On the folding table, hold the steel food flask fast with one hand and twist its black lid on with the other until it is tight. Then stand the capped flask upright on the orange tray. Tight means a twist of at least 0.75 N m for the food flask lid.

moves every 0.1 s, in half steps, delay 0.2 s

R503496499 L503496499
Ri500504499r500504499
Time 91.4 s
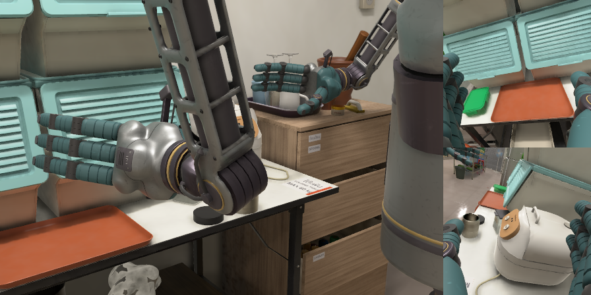C516 R551568641416507447447469579202t500381732i537616735m500616735r463616735e667471639 L449566472433508574573525563202t500620732i537383734m500383734r463383734e492450390

Ri500517493r500517493
R501498498i500528487r500528487
Ri500537478r500537478
hold
Ri500520485r500520485
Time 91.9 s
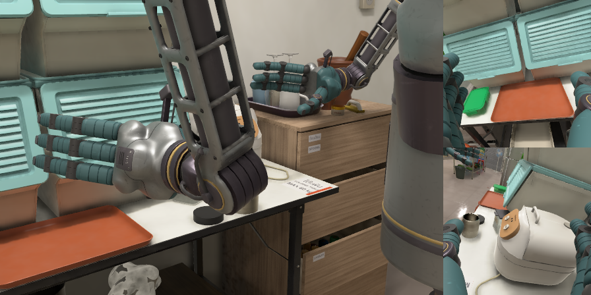C516 R551568641416507447448469579202t500381732i537637726m500616735r463637726e667471639 L449566472433508574573525563202t500620732i537383734m500383734r463383734e492450390

Ri500511491r500511491
hold
Rt500501500 Lt500499500i500501500m500501500r500501500
R505496496t500506500m500494500 L503498502502500497500t500494500i500506500m500506500r500506500
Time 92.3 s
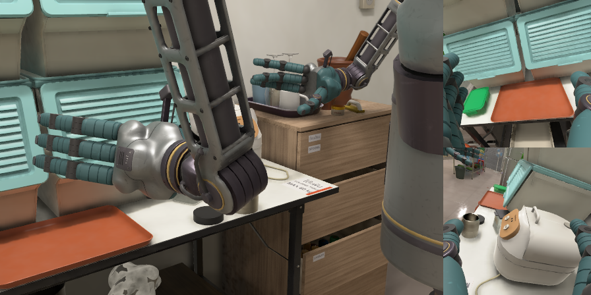C516 R551568641416507447448469579202t500380732i537663708m500616735r463663708e667471639 L449566472433508574573525563202t500620732i537383734m500383734r463383734e492450390

R509498489500502500500t500512500m500489500 L507502507503500492500t500488500i500512500m500512500r500512500
R515498477499506497500t500511500m500489500 L514506519504498483500t500489500i500512500m500512500r500512500
R523500462498510496500t500510499m500489499 L522510532504496472500t500490500i500511500m500511500r500511500
R529502449496514495500t500507500m500489500 L531516544508494459500t500493500i500511500m500511500r500511500
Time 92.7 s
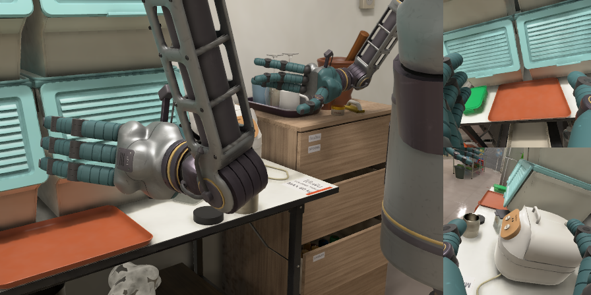C516 R552568640415507448448469580191t500389732i537664707m500608735r463664707e668470639 L450567473434509574574522564190t500611732i537392735m500392735r463392735e492449390

R535508437496516495500t500506500m500489500 L536522555509492453500t500494500i500511500m500511500r500511500
R533512428494518494500t500506500m500488500 L538526561509490451500t500494500i500511500m500511500r500511500
R529518421496516492500t500507500m500489500 L541528568509490451500t500493500i500511500m500511500r500511500
R524526417496516492500t500508500m500489500 L543530569508488448500t500492500i500511500m500511500r500511500
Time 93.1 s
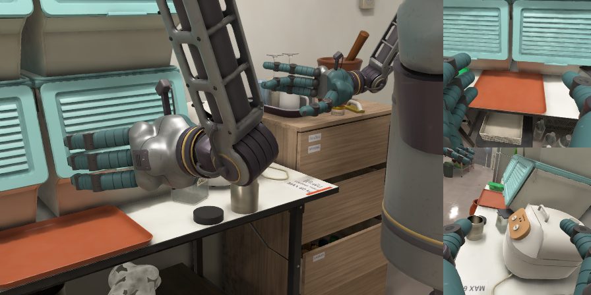C516 R557570630410508457456473586168t500398732i537664707m500595735r463664707e676464637 L455572482434523572573496568168t500602733i537406735m500406735r463406735e491445394

R516534417494516494500t500508500m500488500 L545532570508486448500t500491499i500511500m500511500r500511500
R509538417494516494500t500508499m500488500e531532497 L545530570507482450500t500491499i500512500m500512500r500512500
R504540418494514494500t500508499m500488500 L545530570506480451500t500491499i500512500m500512500r500512500
R501542419494516494500t500509499m500495500 L543530572503480452500t500490500i500510500m500510500r500510500
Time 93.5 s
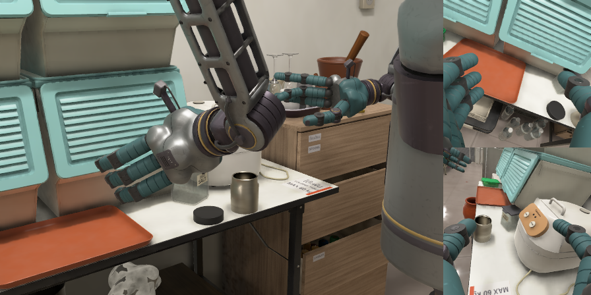C516 R560576614405511469468478592145t500407733i537664707m500580735r463664707e688464635 L464579496439541567559467574145t500593732i537419735m500419735r463419735e488442402

R497542421494516494500t500509500m500496500 L543530572503478452500t500490500i500505500m500505500r500505500
R495546420494516494500t500510500m500498500 L546532571505476453500t500489500i500503500m500503500r500503500
R492546422494516494500t500510500 L545532570504474455500t500489500
R489548423494518494500t500499500m500498500 L542532571503472456500t500498500i500503500m500503500r500503500e478498584
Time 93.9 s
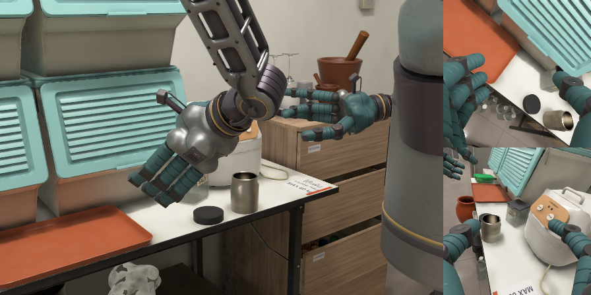C516 R559585598403513481479482596128t500416732i537664707m500572735r463664706e696475634 L473587511445558560531448579124t500582732i537430735m500430735r463430735e484440414

R489546423493518496500t500505500i500495504m500487499r500495504 L542532571503470456500t500490500i500507500m500507500r500507500e479496589
R489546423493518496500t500501500i500500499m500499500r500500499 L543532572500468457500t500497500i500501500m500501500r500501500e482500589
R489548423494518494500t500505500i500501499m500502500r500501499 L542534571499468458500t500493500i500502500m500502500r500502500e486504587
R485546425494516494500t500504500 L542532571498466460500t500499500i500497500m500497500r500497500e489506589
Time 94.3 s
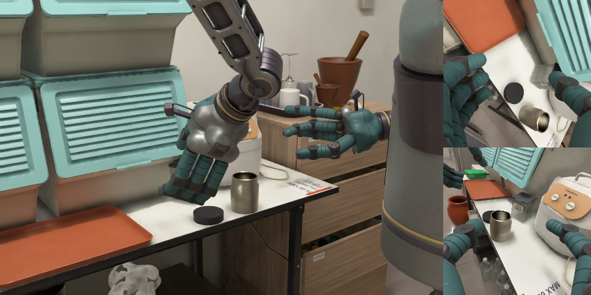C516 R557595584401515494492486599116t500421732i537662708m500565734r463662708e704496630 L481595525453572551496441580112t500574732i537434735m500434735r463434735e480441429

R483548428493516496500t500504500 L541532568499464461500e494510592
R474548437495518497500 L540532567497462462500t500501500e496512589
R468550447493518496500e473612461 L536536562495462463500e496516582
R462546463493518496500e465598462 L525540553493464467500i500499500m500499500r500499500
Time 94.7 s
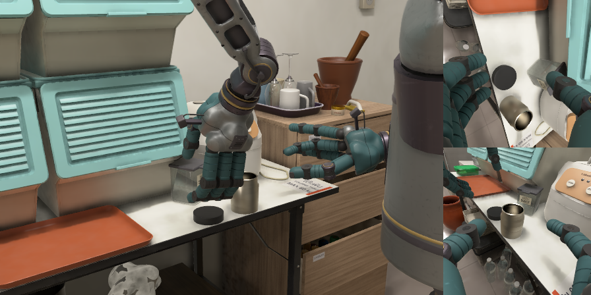C516 R553605570402517506504490599116t500426732i537664706m500570734r463664706e707520623 L490602539464584540459447575111t500571732i537432735m500432735r463432735e477443446

R459542478493518496500e464584464 L515544543491466470500
R461534491495516497500e470572466 L506542530491470475500
R466526497495514497500e460552481 L503536521490476479500
R477518499497510498500e452528500 L499526512493486486500
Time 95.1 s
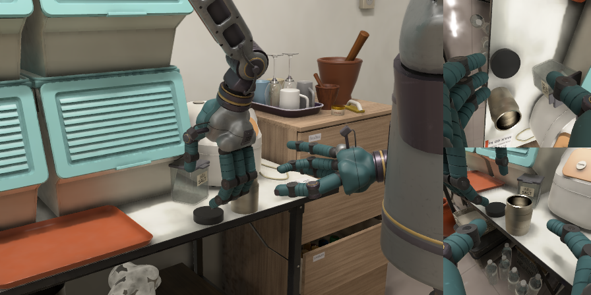C516 R545615564404519519518494598116t500426732i537664706m500570734r463664706e702543614 L495612550475593527431464563112t500571732i537431735m500431735r463431735e477447462

R485508497497508498500e453510510 L498514506494494491500
R493504500e467502509 L497506501496500495500
L500500500
hold
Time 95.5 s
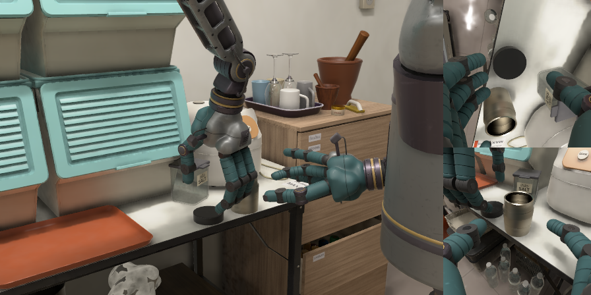C516 R541619564405520525525496597116t500426732i537664706m500570734r463664706e694551611 L495617552482597519422474557112t500571732i537431735m500431735r463431735e477449470

hold
hold
hold
hold
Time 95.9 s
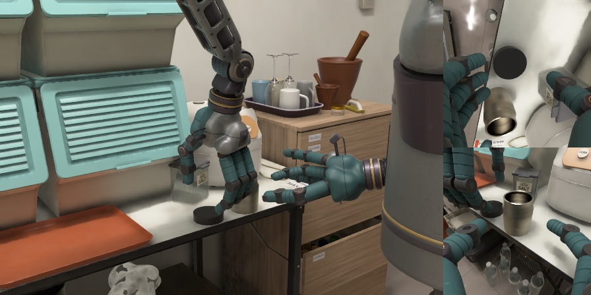C516 R541619564405521525525496597116t500426732i537664706m500570734r463664706e693550612 L495618552483597519422475558112t500571732i537431735m500431735r463431735e478448471

R501494498 L502496497
L503494495
hold
hold
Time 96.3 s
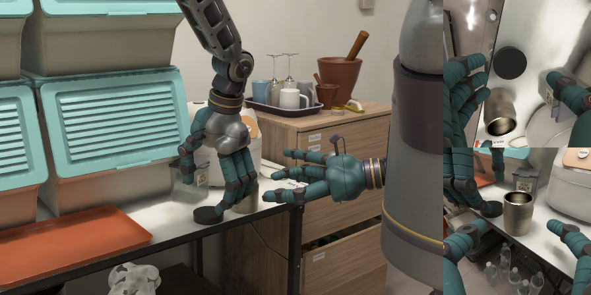C516 R541619564405521525525496597116t500426732i537664706m500570734r463664706e692550612 L495618552483597519422475558112t500571732i537431735m500431735r463431735e478448471

hold
L498508499495500497500t500497500i500503500m500503500r500503500
R501496498 L497516501489500491500t500496500i500502500m500502500r500502500
L497528505484500487500t500498500
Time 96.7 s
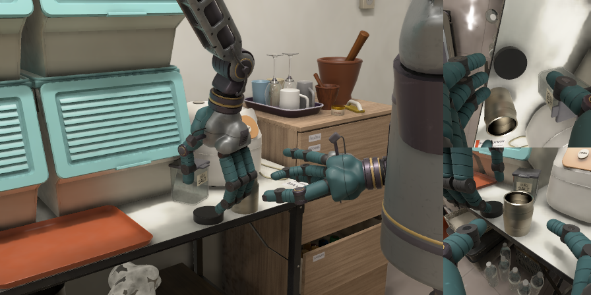C516 R541619564405521525525496597116t500426732i537664706m500570734r463664706e692550612 L495617552483597519422475558112t500571732i537431735m500431735r463431735e478448470

L494532508484500485500t500496500i500502500m500502500r500502500
L496536507484498485500t500488499i500507500m500507500r500507500
L495536504484498485500t500495500i500505500m500505500r500505500
L500534500486500488500t500497500i500505500m500505500r500505500
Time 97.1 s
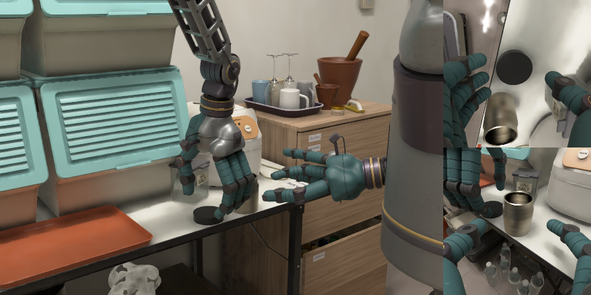C516 R541619564406521525525496597116t500426732i537664706m500570734r463664706e692550612 L494624552492599509421488560106t500568732i537434735m500434735r463434735e479449478

L501530498490500493500t500497500i500503500m500503500r500503500
L501522498497500498500t500498500i500502500m500502500r500502500
L501514498t500496500i500502500m500502500r500502500
Lt500491499i500505499m500505499r500505499
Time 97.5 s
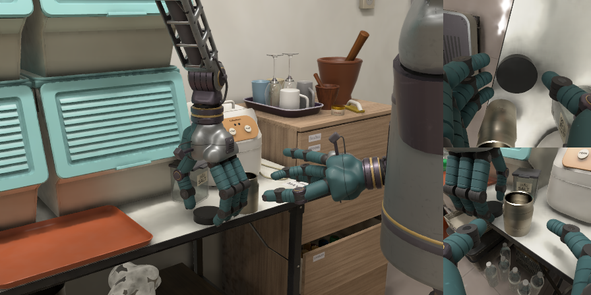C516 R541619564406521525525496597116t500426732i537664706m500570734r463664706e692550612 L494631553500600500420500560094t500562732i537439735m500439735r463439735e479457483

Lt500501500i500502500m500502500r500502500
Lt500502500
Lt500498500i500502500m500502500r500502500
Li500505500m500505500r500505500
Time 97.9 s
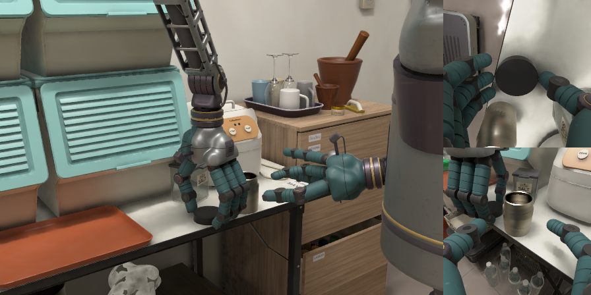C516 R541619564406521525525496597116t500426732i537664706m500570734r463664706e693550612 L494633553500600500420500560087t500557731i537442734m500442734r463442734e479458484

Lt500495500
Lt500495500i500505500m500505500r500505500
Lt500496500i500505500m500505500r500505500
Lt500501500i500505500m500501500r500505500
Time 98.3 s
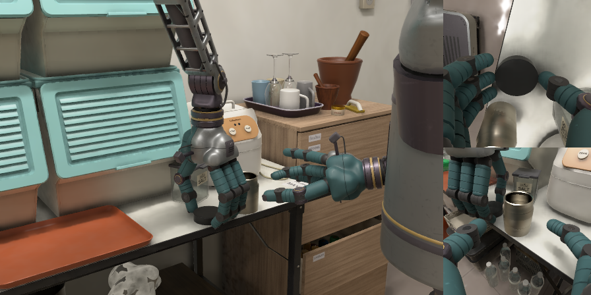C516 R541619564405521525525496597116t500426732i537664706m500570734r463664706e693550612 L494633553500600500420500560081t500555732i537446735m500446735r463446735e479458484

Li500505500m500499500r500505500
Lt500501500i500505500r500505500
Li500505500r500505500
Li500505500r500505500
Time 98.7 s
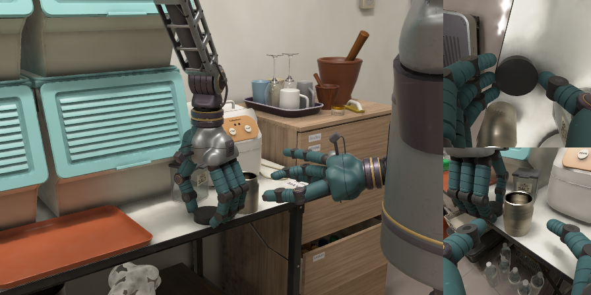C516 R541619564405521525525496597116t500426732i537664706m500570734r463664706e692550612 L494633553500600500420500560081t500555732i537452735m500446735r463452735e479458484

Li500505500r500505500
Li500505500r500505500
Li500505500r500505500
Li500505500r500505500
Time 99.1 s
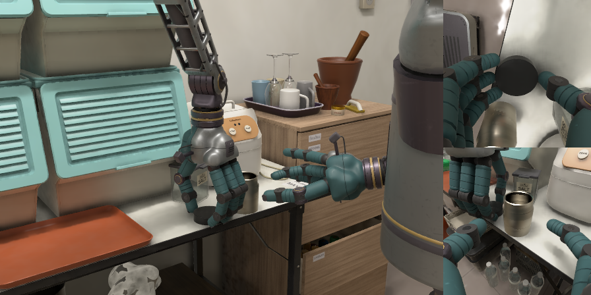C516 R541619564405521525525496597116t500426732i537664706m500570734r463664706e692550612 L494633553500600500420500560082t500556732i537457735m500446735r463458735e479458484

Li500505500r500505500
Li500505500r500500499
Li500505500r500499500
Lt500496500i500502500m500502500r500502500
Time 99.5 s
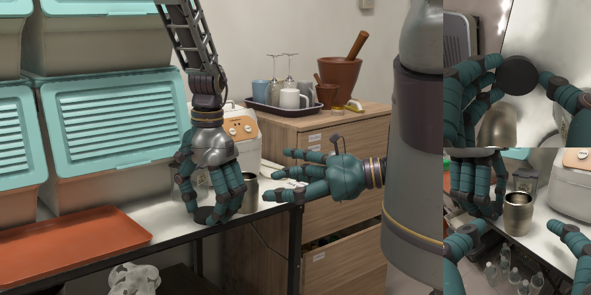C516 R541619564405521525525496597116t500426732i537664706m500570734r463664706e692550612 L494633553500600500420500560082t500556732i537463735m500446735r463462735e479458484

Lt500485498i500506498m500508499r500508499
Lt500475495i500511497m500513498r500514497
Lt500473493i500513495m500513497r500514496
Lt500472493i500516495m500515497r500515496
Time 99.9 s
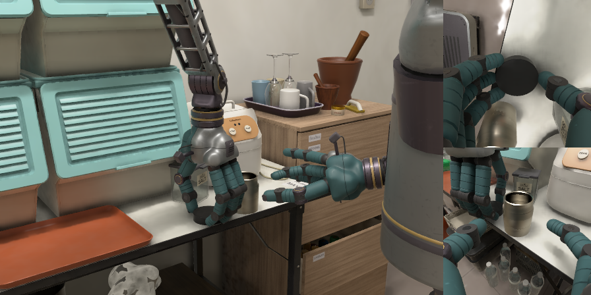C516 R541619564405521525525496597116t500426732i537664706m500570734r463664706e692550612 L494633553500600500420500560078t500554732i537464735m500448735r463463735e479458484

Lr500515496
hold
hold
Rt500505500m500495500 L499486497
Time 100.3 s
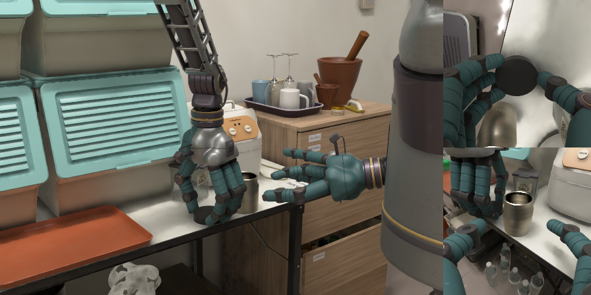C516 R541619564405521525525496597116t500426732i537664706m500570734r463664706e692550612 L494633553500600500420500560076t500552731i537465734m500448734r463464734e479458484

R499498497 L499474494
R490502501t500505500m500495500e468496512 L496452492
R478506504t500505500m500496500e437488526 L493436488500494500500
R463510512t500506500i500497503m500491500r500497503e413484533 L493422488498474499500
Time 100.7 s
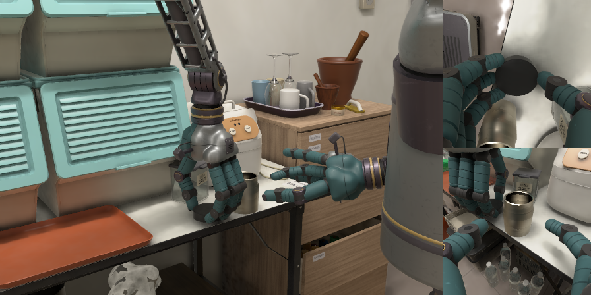C516 R540619564405521525525496597108t500430732i537664706m500566734r463664706e692550612 L494630552500600500420500560076t500552731i537465734m500448734r463464734e479456483

R455514513t500502500i500500501m500498500r500500501e405486531 L498418492498448499500
R450516515501500498500t500505500i500498502m500492500r500498502e401486526 L510418499498424499500
R450514515t500502500i500501499m500498500r500501499e406486519 L522424510500412500500
R453512512t500505500m500497500e428490510 L539436524499408497500
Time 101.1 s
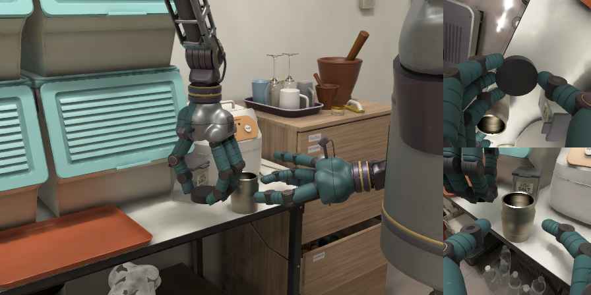C516 R533622567405520525525496597098t500434732i537664707m500561734r463664707e678548618 L493615550499600500408499539076t500552731i537465734m500448734r463464734e480445478

R460508510t500505500m500497500e453498502 L552450534499408497500
R471504507t500505500m500495500e463498502 L561460543498408499500
R482502505t500505500m500495500e462492506 L561464545498410499500
R492498502t500505500m500495500e472492506 L562470544498410499500
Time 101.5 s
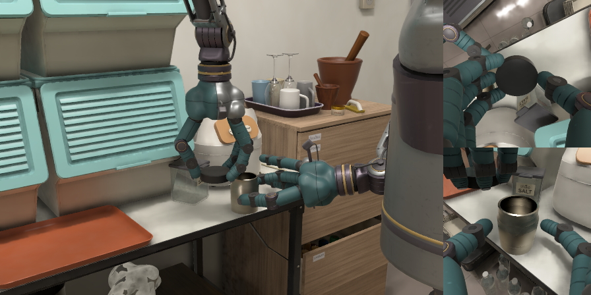C516 R523625569405520525525496597090t500439732i537661710m500557735r463661710e664546620 L500603555500600501403500475076t500552731i537465734m500448734r463464734e485433481

R497496501t500505500m500495500 L559476541499412497500
Rt500505500m500495500 L547484531499432497500
Rt500505500m500495500 L529492517500456500500
Rt500505500m500495500 L518498505500474500500e537476546
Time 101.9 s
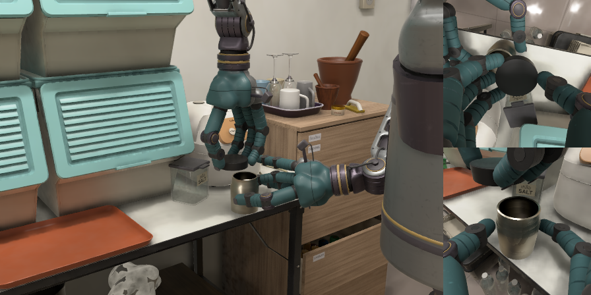C516 R521625570405521525525496597079t500444732i537661710m500551735r463661710e659545621 L512598564500600500437500422076t500552731i537465734m500448734r463464734e493427492

Rt500505500m500499500 L515498503501480498500e562456563
Rt500507499i500502498m500489498r500502498 L512494508501480498500e574450569
Rt500516496i500498502m500474493r500498502 L512494508500480500500e569462563
Rt500525493i500493506m500459487r500493506 L510496507500480500500e561474557
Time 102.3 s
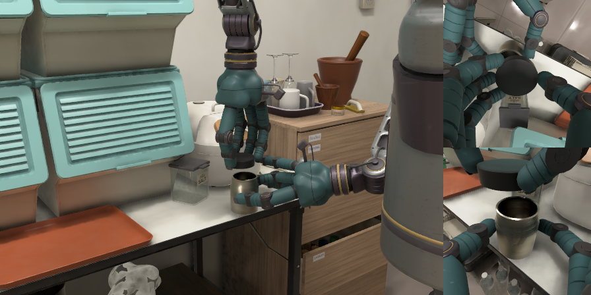C516 R521625570405521525525496597073t500448732i537661710m500549735r463661710e659544621 L516598566500600500454500411076t500552731i537465734m500448734r463464734e501421502

Rt500526493i500489508m500459487r500489508 L511496505500480500500e555480551
Rt500527493i500489509m500458487r500489509 L513496506500478500500e554486548
Ri500490507r500490507 L516498508499476502500e554490548
Ri500489507r500489507 L514498507499480502500e544496542
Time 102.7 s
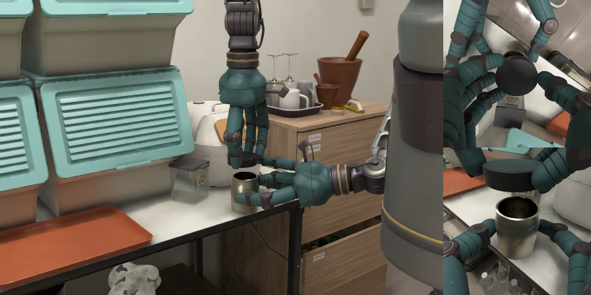C516 R521625570405521525525496597070t500449731i537651718m500547734r463651718e659544621 L518598568501600501468501405076t500552731i537465734m500448734r463464734e514413512

Ri500492505r500492505 L508498503499488502500e524500525
Ri500492505r500492505 Le505504511
Ri500492504r500492504
hold
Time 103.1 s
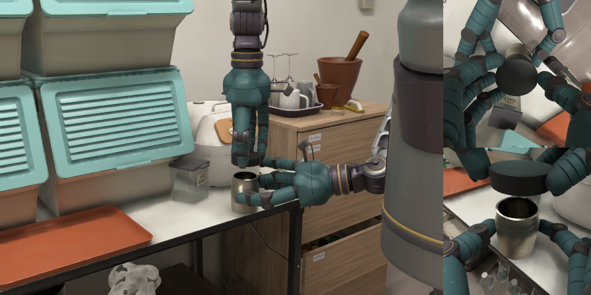C516 R521625570405521525525496597070t500449731i537640725m500547734r463640725e659544621 L520598570500600500480500402076t500552731i537465734m500448734r463464734e523411519

hold
Ri500494503r500494503 L499504497
L499514497
Ri500494503r500494503 L498524496
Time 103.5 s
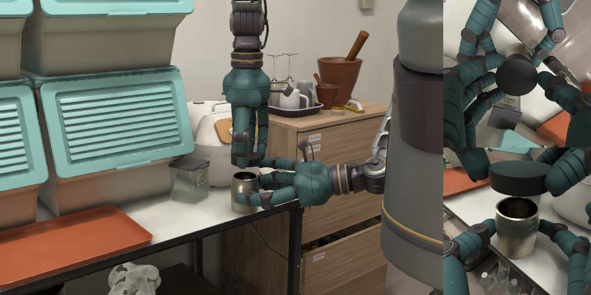C516 R521625570405521525525496597070t500449731i537632729m500547734r463632729e659544621 L519598570500600500480500402076t500552731i537465734m500448734r463464734e523411520

L498526496
L499526494
Ri500498501r500498501 L501522496
L501518498
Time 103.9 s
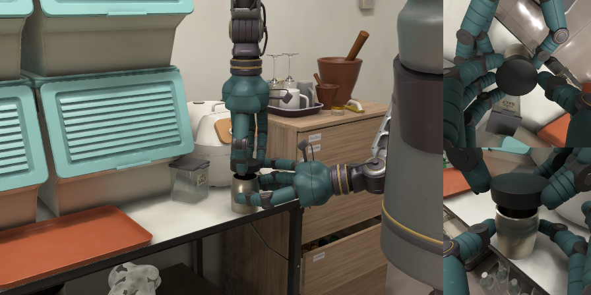C516 R521625570405521525525496597070t500449731i537627732m500547734r463627732e659544621 L519604569500600500480500402076t500552731i537465734m500448734r463464734e523414522

L501514498
L501510498
L501508498
hold
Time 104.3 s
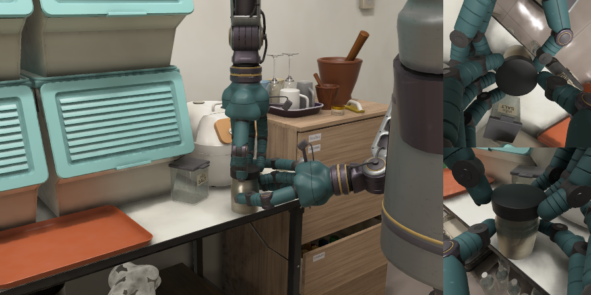C516 R521625570405521525525496597070t500449731i537625732m500547734r463625732e659544621 L519608569500600500480500402076t500552731i537465734m500448734r463464734e523417525

hold
hold
hold
L501502496
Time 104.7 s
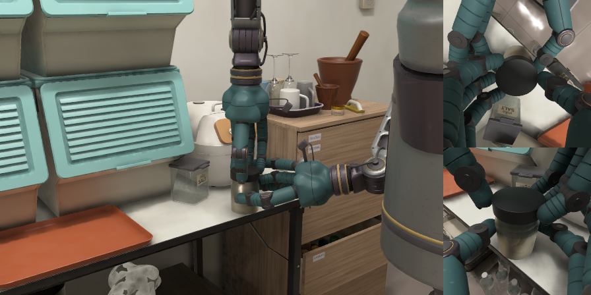C516 R521625570405521525525496597070t500449731i537625732m500547734r463625732e659544621 L519609569500600500480500402076t500552731i537465734m500448734r463464734e523418526

L501508496
L501512496
L501512498
L501508498e499514509
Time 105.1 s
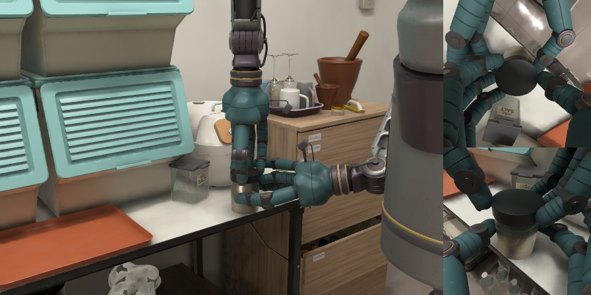C516 R521625570405521525525496597070t500449731i537625732m500547734r463625732e659544621 L519610569500600500480500402076t500552731i537465734m500448734r463464734e523419527

L499504497500504500500e502510508
L499502497500520500500e500510507
L499502497500542500500
L499502497500570500500
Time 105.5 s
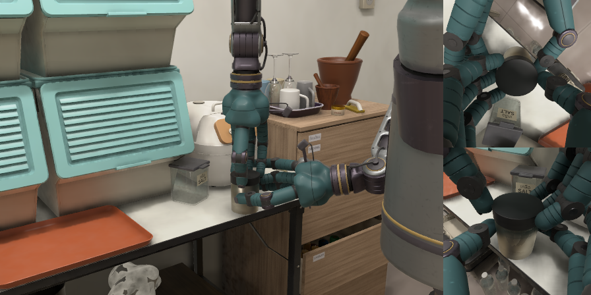C516 R521625570405521525525496597070t500449731i537625732m500547734r463625732e659544621 L519612569500600500478500403076t500552731i537465734m500448734r463464734e524420528

L497502498501592498500
L497502498501608498500
L497502498503616499500
L498502499503618499500
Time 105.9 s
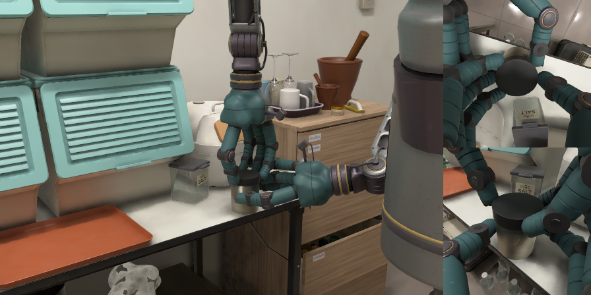C516 R521625570406521525525496597070t500449731i537625732m500547734r463625732e659545621 L519612569500600499432499426075t500552731i537465734m500449734r463464734e520422526

L498502499503618499500
L497502501501616498500e451532465
L497500501501614498500
L500500500500610500500
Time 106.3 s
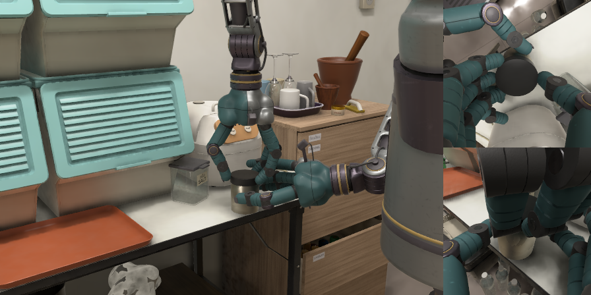C516 R521625570406521525525496597070t500449731i537625732m500547734r463625732e659544621 L519612569500600499400500500075t500552731i537465734m500448734r463464734e510426519

L500500500501608498500
L500500500501608498500
L498500499501608498500
L501500498501608498500
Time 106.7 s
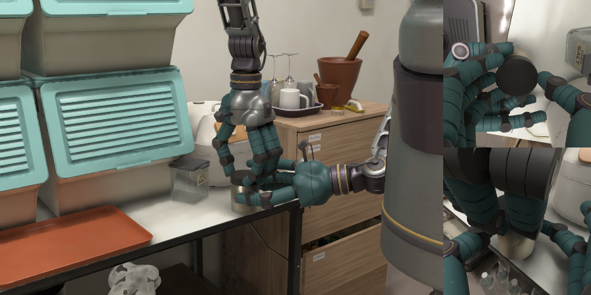C516 R521625570406521525525496597070t500449731i537625732m500547734r463625732e659545621 L519612570500600499429501570075t500552731i537465734m500448734r463464734e503430513

L501500498500608500500
L501500498500606500500
L501500498500604500500
L501500498500604500500
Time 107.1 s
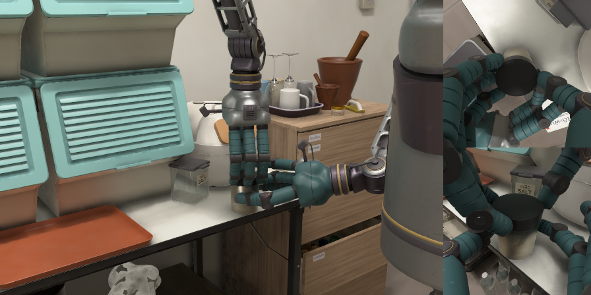C516 R521625570406521525525496597070t500449731i537625732m500547734r463625732e659545621 L519612570500600500497500600075t500552731i537465734m500448734r463464734e497435507

L499500497500604500500
L499500497500602500500
L499500497500602500500
L499498497499604502500
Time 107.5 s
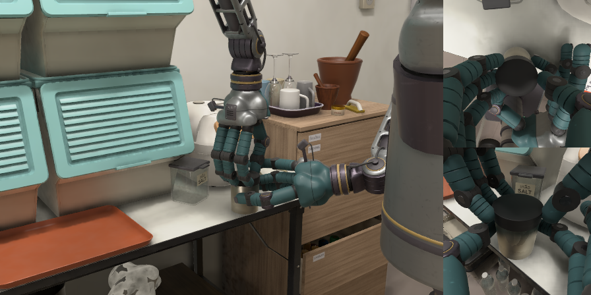C516 R521625570406521525525496597070t500449731i537625732m500547734r463625732e659545621 L519612570500600500565500576075t500552731i537465734m500449734r463464734e493438504

L499498497499596502500
L499498497499584502500
L499498497499568502500
L499498497499558502500
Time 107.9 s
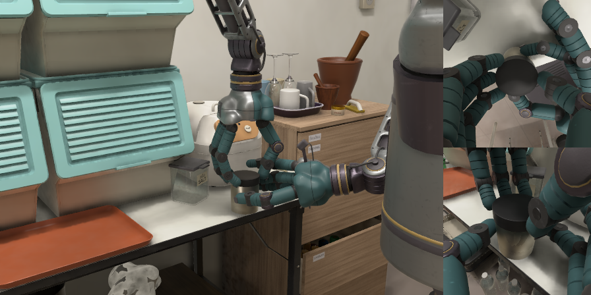C516 R521625570406521525525496597070t500449732i537625732m500547734r463625732e659545621 L520613569501600500599499517075t500552731i537465734m500449734r463464734e490441501

L498498499499546502500
L500498500499538502500
L500498500501528503500
Ri500499500m500461489r500499500 L501498498501520503500
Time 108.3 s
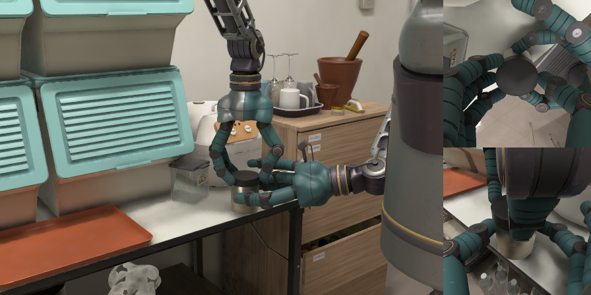C516 R521625570406521528527496596070t500448732i537625732m500545733r463625732e659546620 L519613569501600500598499481075t500552731i537465734m500449734r463465734e489443500

L499498497502514501500
L498498499502514501500
L498498499501514503500
R501496498500500500500 L501498498500498500500
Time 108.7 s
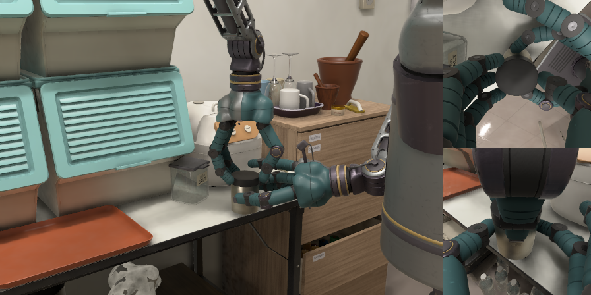C516 R521625570407521529529496596070t500447732i537624733m500545733r463624733e659547620 L519613569501600500596499473075t500552731i537465734m500449734r463465734e489443499

hold
hold
hold
hold
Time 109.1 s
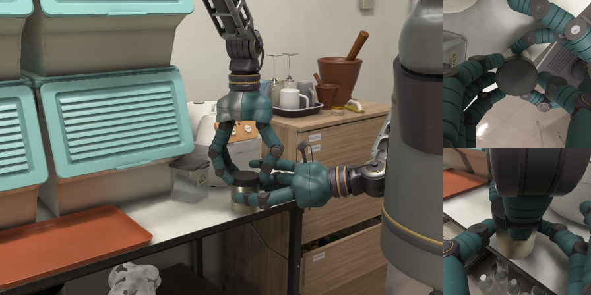C516 R521625570407521531531496595070t500448732i537624732m500546733r463624732e659549618 L519613569502600500597498475075t500552731i537465734m500449734r463465734e488444499

L502498497502510501500
L501498496500516500500
L501498496500516500500
hold
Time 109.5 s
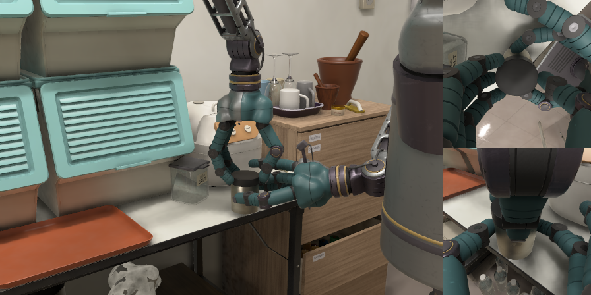C516 R521625570407521531530496595070t500448732i537624732m500545733r463624732e659548619 L520613569502600500596499472075t500552731i537465734m500449734r463465734e489443499

L501498498
hold
Rt500530492m500463490
R501498498t500515497m500481496
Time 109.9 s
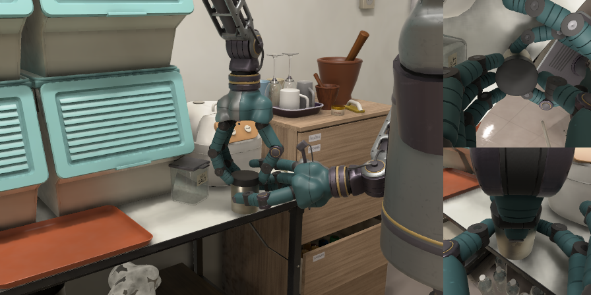C516 R521625570408521532532496595069t500447732i537624732m500545733r463624732e659549618 L519613569502600500595498470075t500552731i537465734m500449734r463465734e488444499

Rt500499500m500499500
Rm500501500
Rt500499499m500501500
Rt500499500m500501500
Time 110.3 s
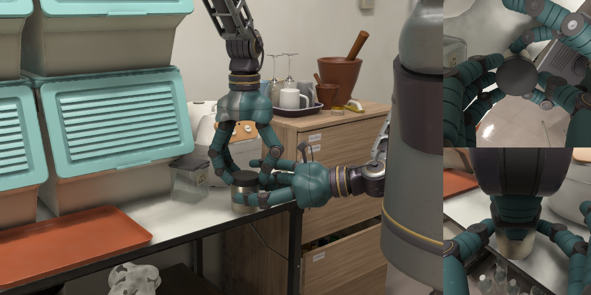C516 R521625570407521531531496595072t500445733i537624732m500546733r463624732e659549618 L519613569502600500595498469075t500552731i537465734m500449734r463465734e488444499

Rt500498500m500502500
Rt500493500i500517491m500510501r500517491
Rt500492499i500522488m500513501r500525486
Rt500495499i500522487m500509501r500531481
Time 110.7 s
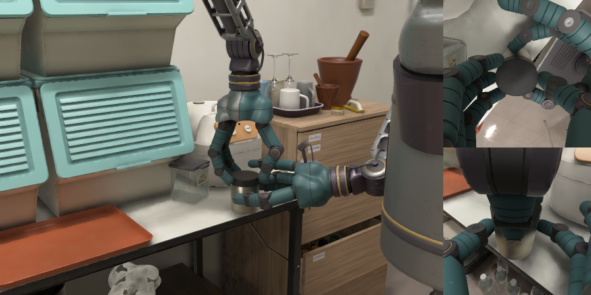C516 R521625570407521529529496596077t500443733i537624732m500548733r463624732e659548619 L520613569502600500594498467075t500552731i537465734m500449734r463465734e488444499

Rt500499500i500521486m500503501r500523484
R508494496t500497500i500518487m500504500r500515488e492492504
R524492492t500493500i500515489m500508500r500508493e480480513
R545488487i500508493m500508500r500505496e486476514 L501492498
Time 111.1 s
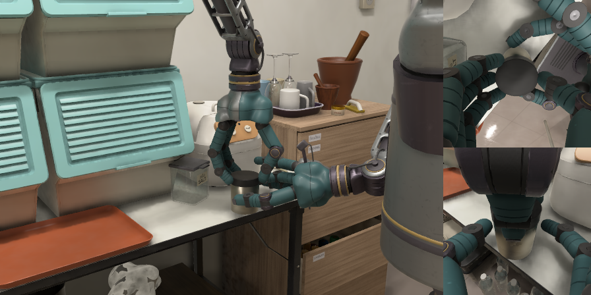C516 R521625570407521529529496596093t500438732i537652716m500559734r463657713e659547619 L519613569502600500594498467075t500552731i537465734m500449734r463465734e488444499

R562486483 L499484497501498503500
R572482483i500502498r500501499 L494468494501494503500
R576482483i500505495 L484452487500488500500i500514497m500514498
R577482489 L464446474500484500500
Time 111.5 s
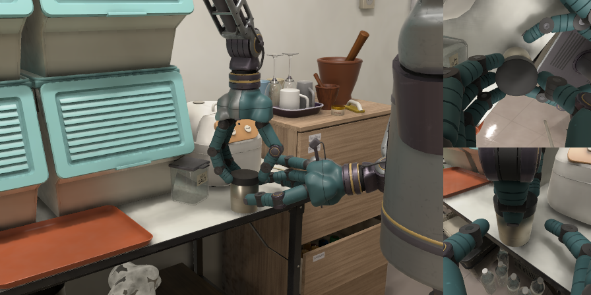C516 R531623568407521529528496596107t500431732i537660711m500566734r463664707e658543622 L519611569501600500595499468075t500552731i537465734m500449734r463465734e489443499

R574484489r500504496 L441452459500480500500
R563486492r500506494 L421468445500476500500
R549490494i500504496r500506494 L403482436498476499500
R528492497r500506494 L395492430498476499500
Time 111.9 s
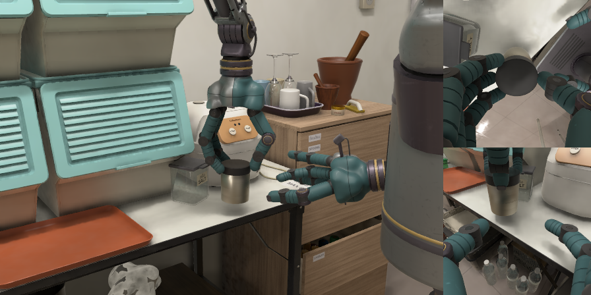C516 R546620565407522529528496596107t500431732i537660710m500567735r463660711e666540623 L511602563500600500598500479075t500552731i537465735m500449734r463465734e488435491

Ri500504496r500504496 L392494428500476500500
R503498499 L394496428500476500500
R501498498i500504496r500504496 L394494428499476502500
Rr500504496 L393494429499476502500
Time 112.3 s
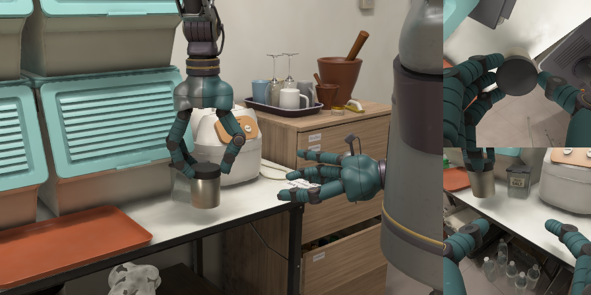C516 R551619565407521529529496596107t500431732i537659711m500567735r463659711e670539624 L490601550501600500600499496075t500552731i537465735m500449734r463465734e485432475

Ri500504496r500504496e507504497 L393492429499476504500
Ri500504496r500504496 L394492428501476503500
Ri500504496r500504496 L396494429501476503500
Ri500504496r500504496 L395496430499478502500
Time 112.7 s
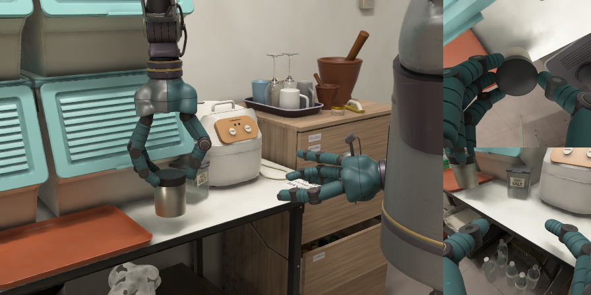C516 R551619565407521529529496596107t500431732i537657713m500567735r463657713e671540624 L468600536501600500599499513075t500552731i537465735m500449734r463465734e482432461

Ri500504496r500504496 L400496434498484503500
Ri500504496r500509492 L408502439498490503500
Ri500504496 L422514448499496504500
Ri500506495 L438530459
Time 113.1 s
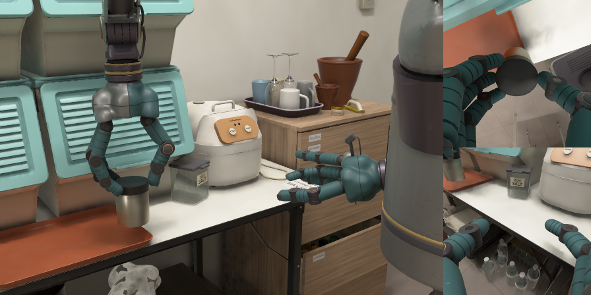C516 R551619565407521529529496596107t500431732i537654715m500567735r463654715e672540623 L447600522501600500596499526075t500552731i537465735m500449734r463465734e480435449

L459542471
Rr500506495 L479540484
Ri500506494 L493530496
Ri500506494r500503497 L502516501
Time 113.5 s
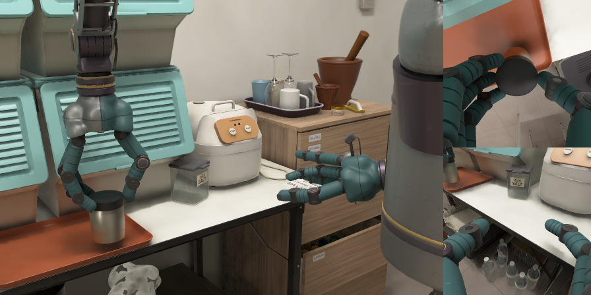C516 R551619565407521529529496596107t500431732i537655715m500567735r463661710e672540623 L435607514501600500596499528075t500552731i537465735m500449734r463465734e478442444

Ri500506494 L505506503
Ri500504496 L503500502
hold
Ri500505496
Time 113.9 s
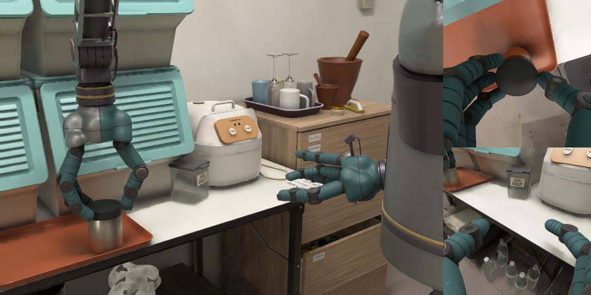C516 R551619565407521529529496596107t500431732i537655715m500567735r463664707e672540623 L435611514500600500596500527075t500552731i537465735m500449734r463465734e477446445

Ri500507494
hold
Ri500506494
Ri500506494
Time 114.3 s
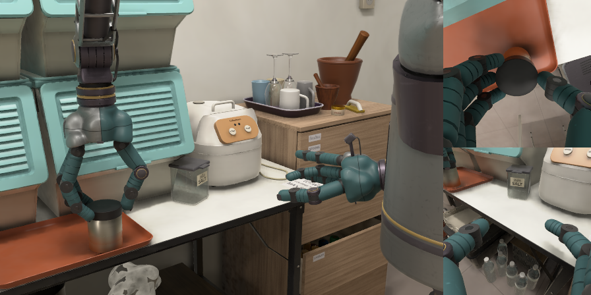C516 R551619565407521529529496596107t500431732i537655715m500567735r463664707e672540623 L435611514500600500596500527075t500552731i537465735m500449734r463465734e477446445

Ri500507494 L504494501
R504496501i500507494
hold
Ri500506494
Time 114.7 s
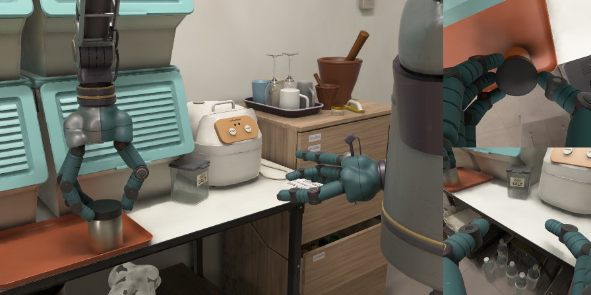C516 R551619565407521529529496596107t500431732i537656714m500567735r463664707e672540623 L435611514500600500596500527075t500552731i537465735m500449734r463465734e477446445

Ri500506494
hold
Ri500510491
L502496501
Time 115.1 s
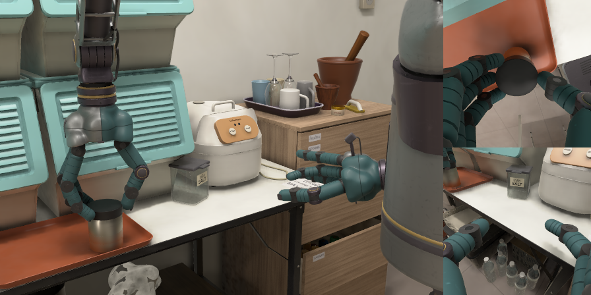C516 R551619565407521529529496596107t500431732i537656714m500567735r463664707e672540623 L435611514500600500596500527075t500552731i537465735m500449734r463465734e477445445

Ri500506494 L502498501t500480495i500511497m500510498r500511497
Ri500505495 L503500499t500493499i500504499m500504500r500504499
L503498499t500501500i500499500m500499500r500499500
Ri500504496 Lt500501500r500499500
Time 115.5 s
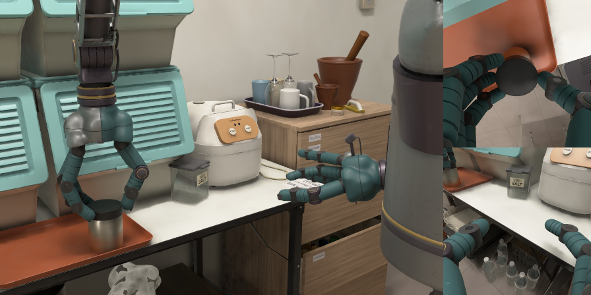C516 R551619565407521529529496596107t500431732i537660710m500567735r463664707e672540623 L435612514500600500596500527076t500553731i537465735m500448734r463464734e477446445

Ri500504496 Lt500502500i500498500m500498500r500498500
Lt500502500i500498500m500498500r500498500
Ri500504496 Lt500505500i500492500m500495500r500493500
Ri500504496 Lt500511500i500482500m500488500r500482500
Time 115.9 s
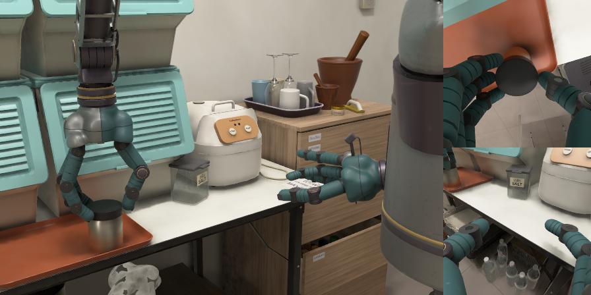C516 R551619565407521529529496596107t500431732i537658712m500567735r463664707e672540623 L435612514500600500596500527080t500555732i537463735m500446735r463462735e477446445

Ri500504496 Lt500514500i500477500m500486500r500477500
Ri500504496 L503496499t500510500i500478499m500490500r500477499
Ri500508493 Lt500504501i500488500m500497500r500489500
Lt500499500i500496500m500502500
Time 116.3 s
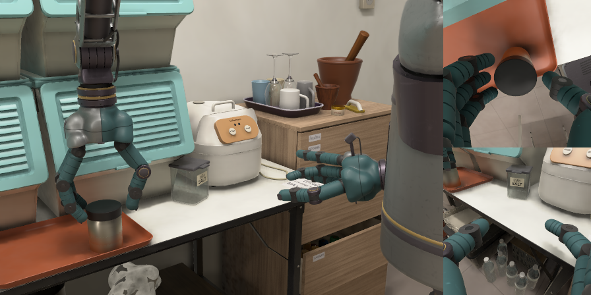C516 R551619565407521529529496596107t500431732i537656714m500567735r463664707e672540623 L435612514500600500596500527103t500565732i537444735m500434735r463444735e477446446

Lm500504500r500501500
Ri500506494 Lt500498500m500504500
Ri500504496 Li500501500r500501500
hold
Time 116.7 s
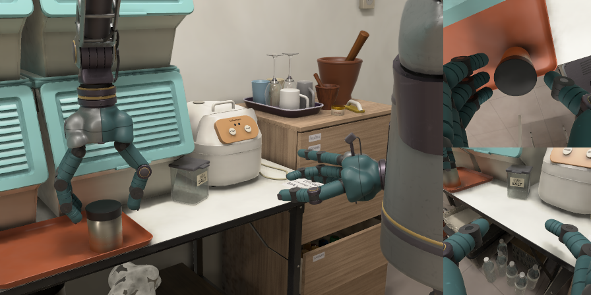C516 R551619565407521529529496596107t500431732i537661709m500567735r463664707e672540623 L435612514500600500596500527103t500567732i537436735m500435735r463436734e477446446

Ri500505495 L503494499
L503486499
L503476499
Ri500506495 L504458498502500501500
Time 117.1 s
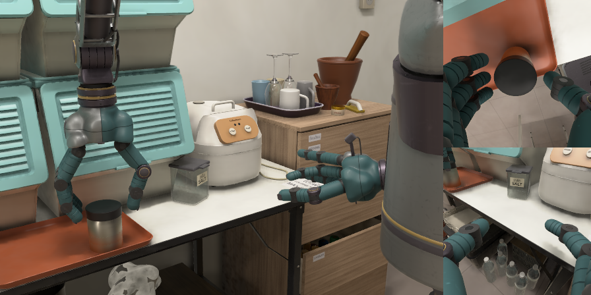C516 R551619565407521529529496596107t500431732i537661710m500567735r463664707e672540623 L435612514500600500596500527101t500566732i537437735m500436735r463437734e477446446

Ri500504496 L507446493505500503500
R503498499i500504496 L515438481510500507500
Ri500501499 L524438471513500509500
L530442462515500510500
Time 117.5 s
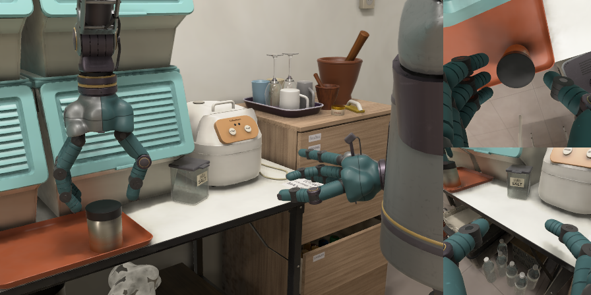C516 R551619565407521529529496596107t500431732i537664707m500567735r463664707e672540623 L435604513497600502596502528101t500566732i537437735m500436735r463437734e479440443

L530448462515500510500
L524460468514500507500
L517472478513500506500
L511486488
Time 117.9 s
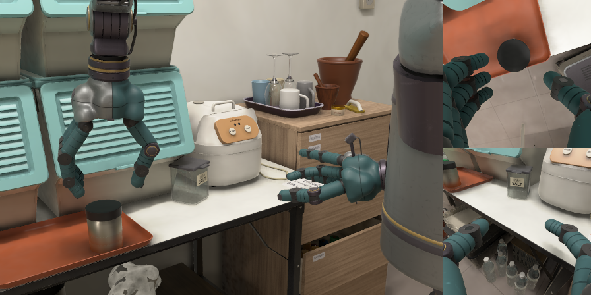C516 R551619565407521529529496596107t500431732i537665706m500567735r463664707e672540623 L440593507489599512596507528101t500566732i537437735m500436735r463437734e487425433

L505494496503500499500
L502498501
hold
hold
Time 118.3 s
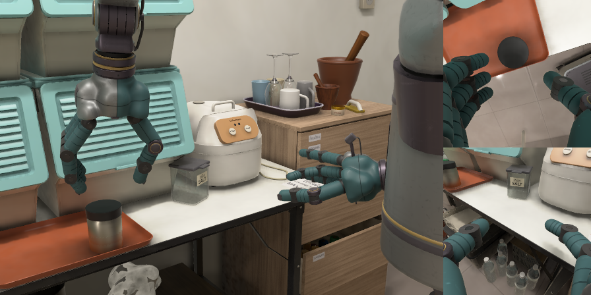C516 R551619565407521529529496596107t500431732i537665706m500567735r463664707e672540623 L442591505487598517596508528101t500566732i537437735m500436735r463437734e490420428

hold
hold
hold
hold
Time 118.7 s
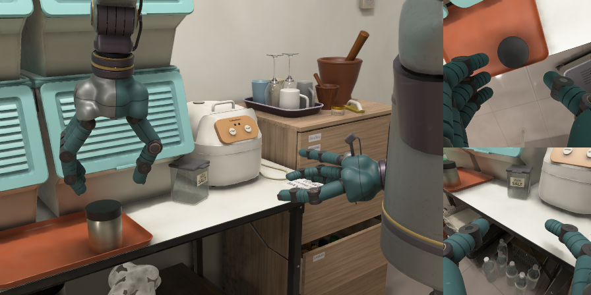C516 R551619565407521529529496596107t500431732i537665706m500567735r463664707e672540623 L442591505487598517596508528101t500566732i537437735m500436735r463437734e490420428

L504496501
hold
hold
hold
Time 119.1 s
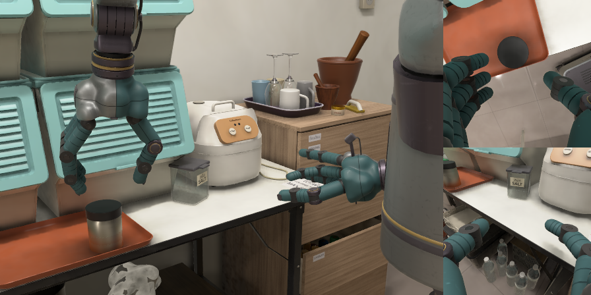C516 R551619565407521529529496596107t500431732i537665706m500567735r463664707e672540623 L442591505487598517596507528101t500566732i537437735m500436735r463437734e490420428

hold
hold
hold
hold
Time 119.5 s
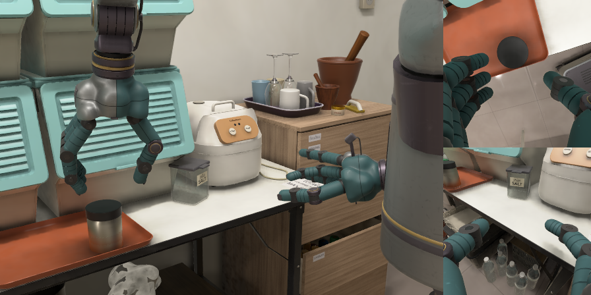C516 R551619565407521529529496596107t500431732i537665706m500567735r463664707e672540623 L442591505487598517596508528101t500566732i537437735m500436735r463437734e490420428

hold
hold
hold
hold
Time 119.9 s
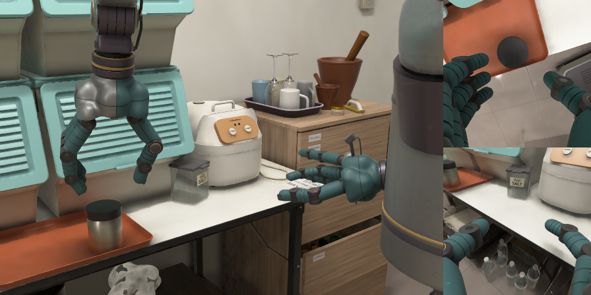C516 R551619565407521529529496596107t500431732i537665706m500567735r463664707e672540623 L442591505487598517596507528101t500566732i537437735m500436735r463437734e490420428

hold
hold
hold
hold
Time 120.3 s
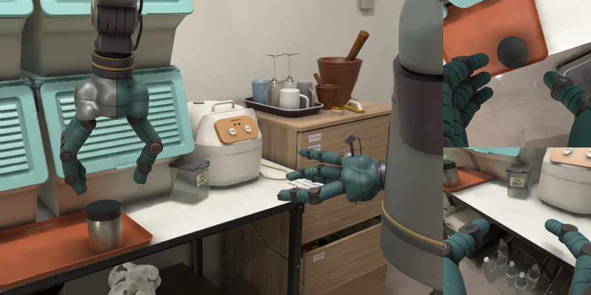C516 R551619565407521529529496596107t500431732i537665706m500567735r463664707e672540623 L442591505487598517596507528101t500566732i537437735m500436735r463437734e490420428

done
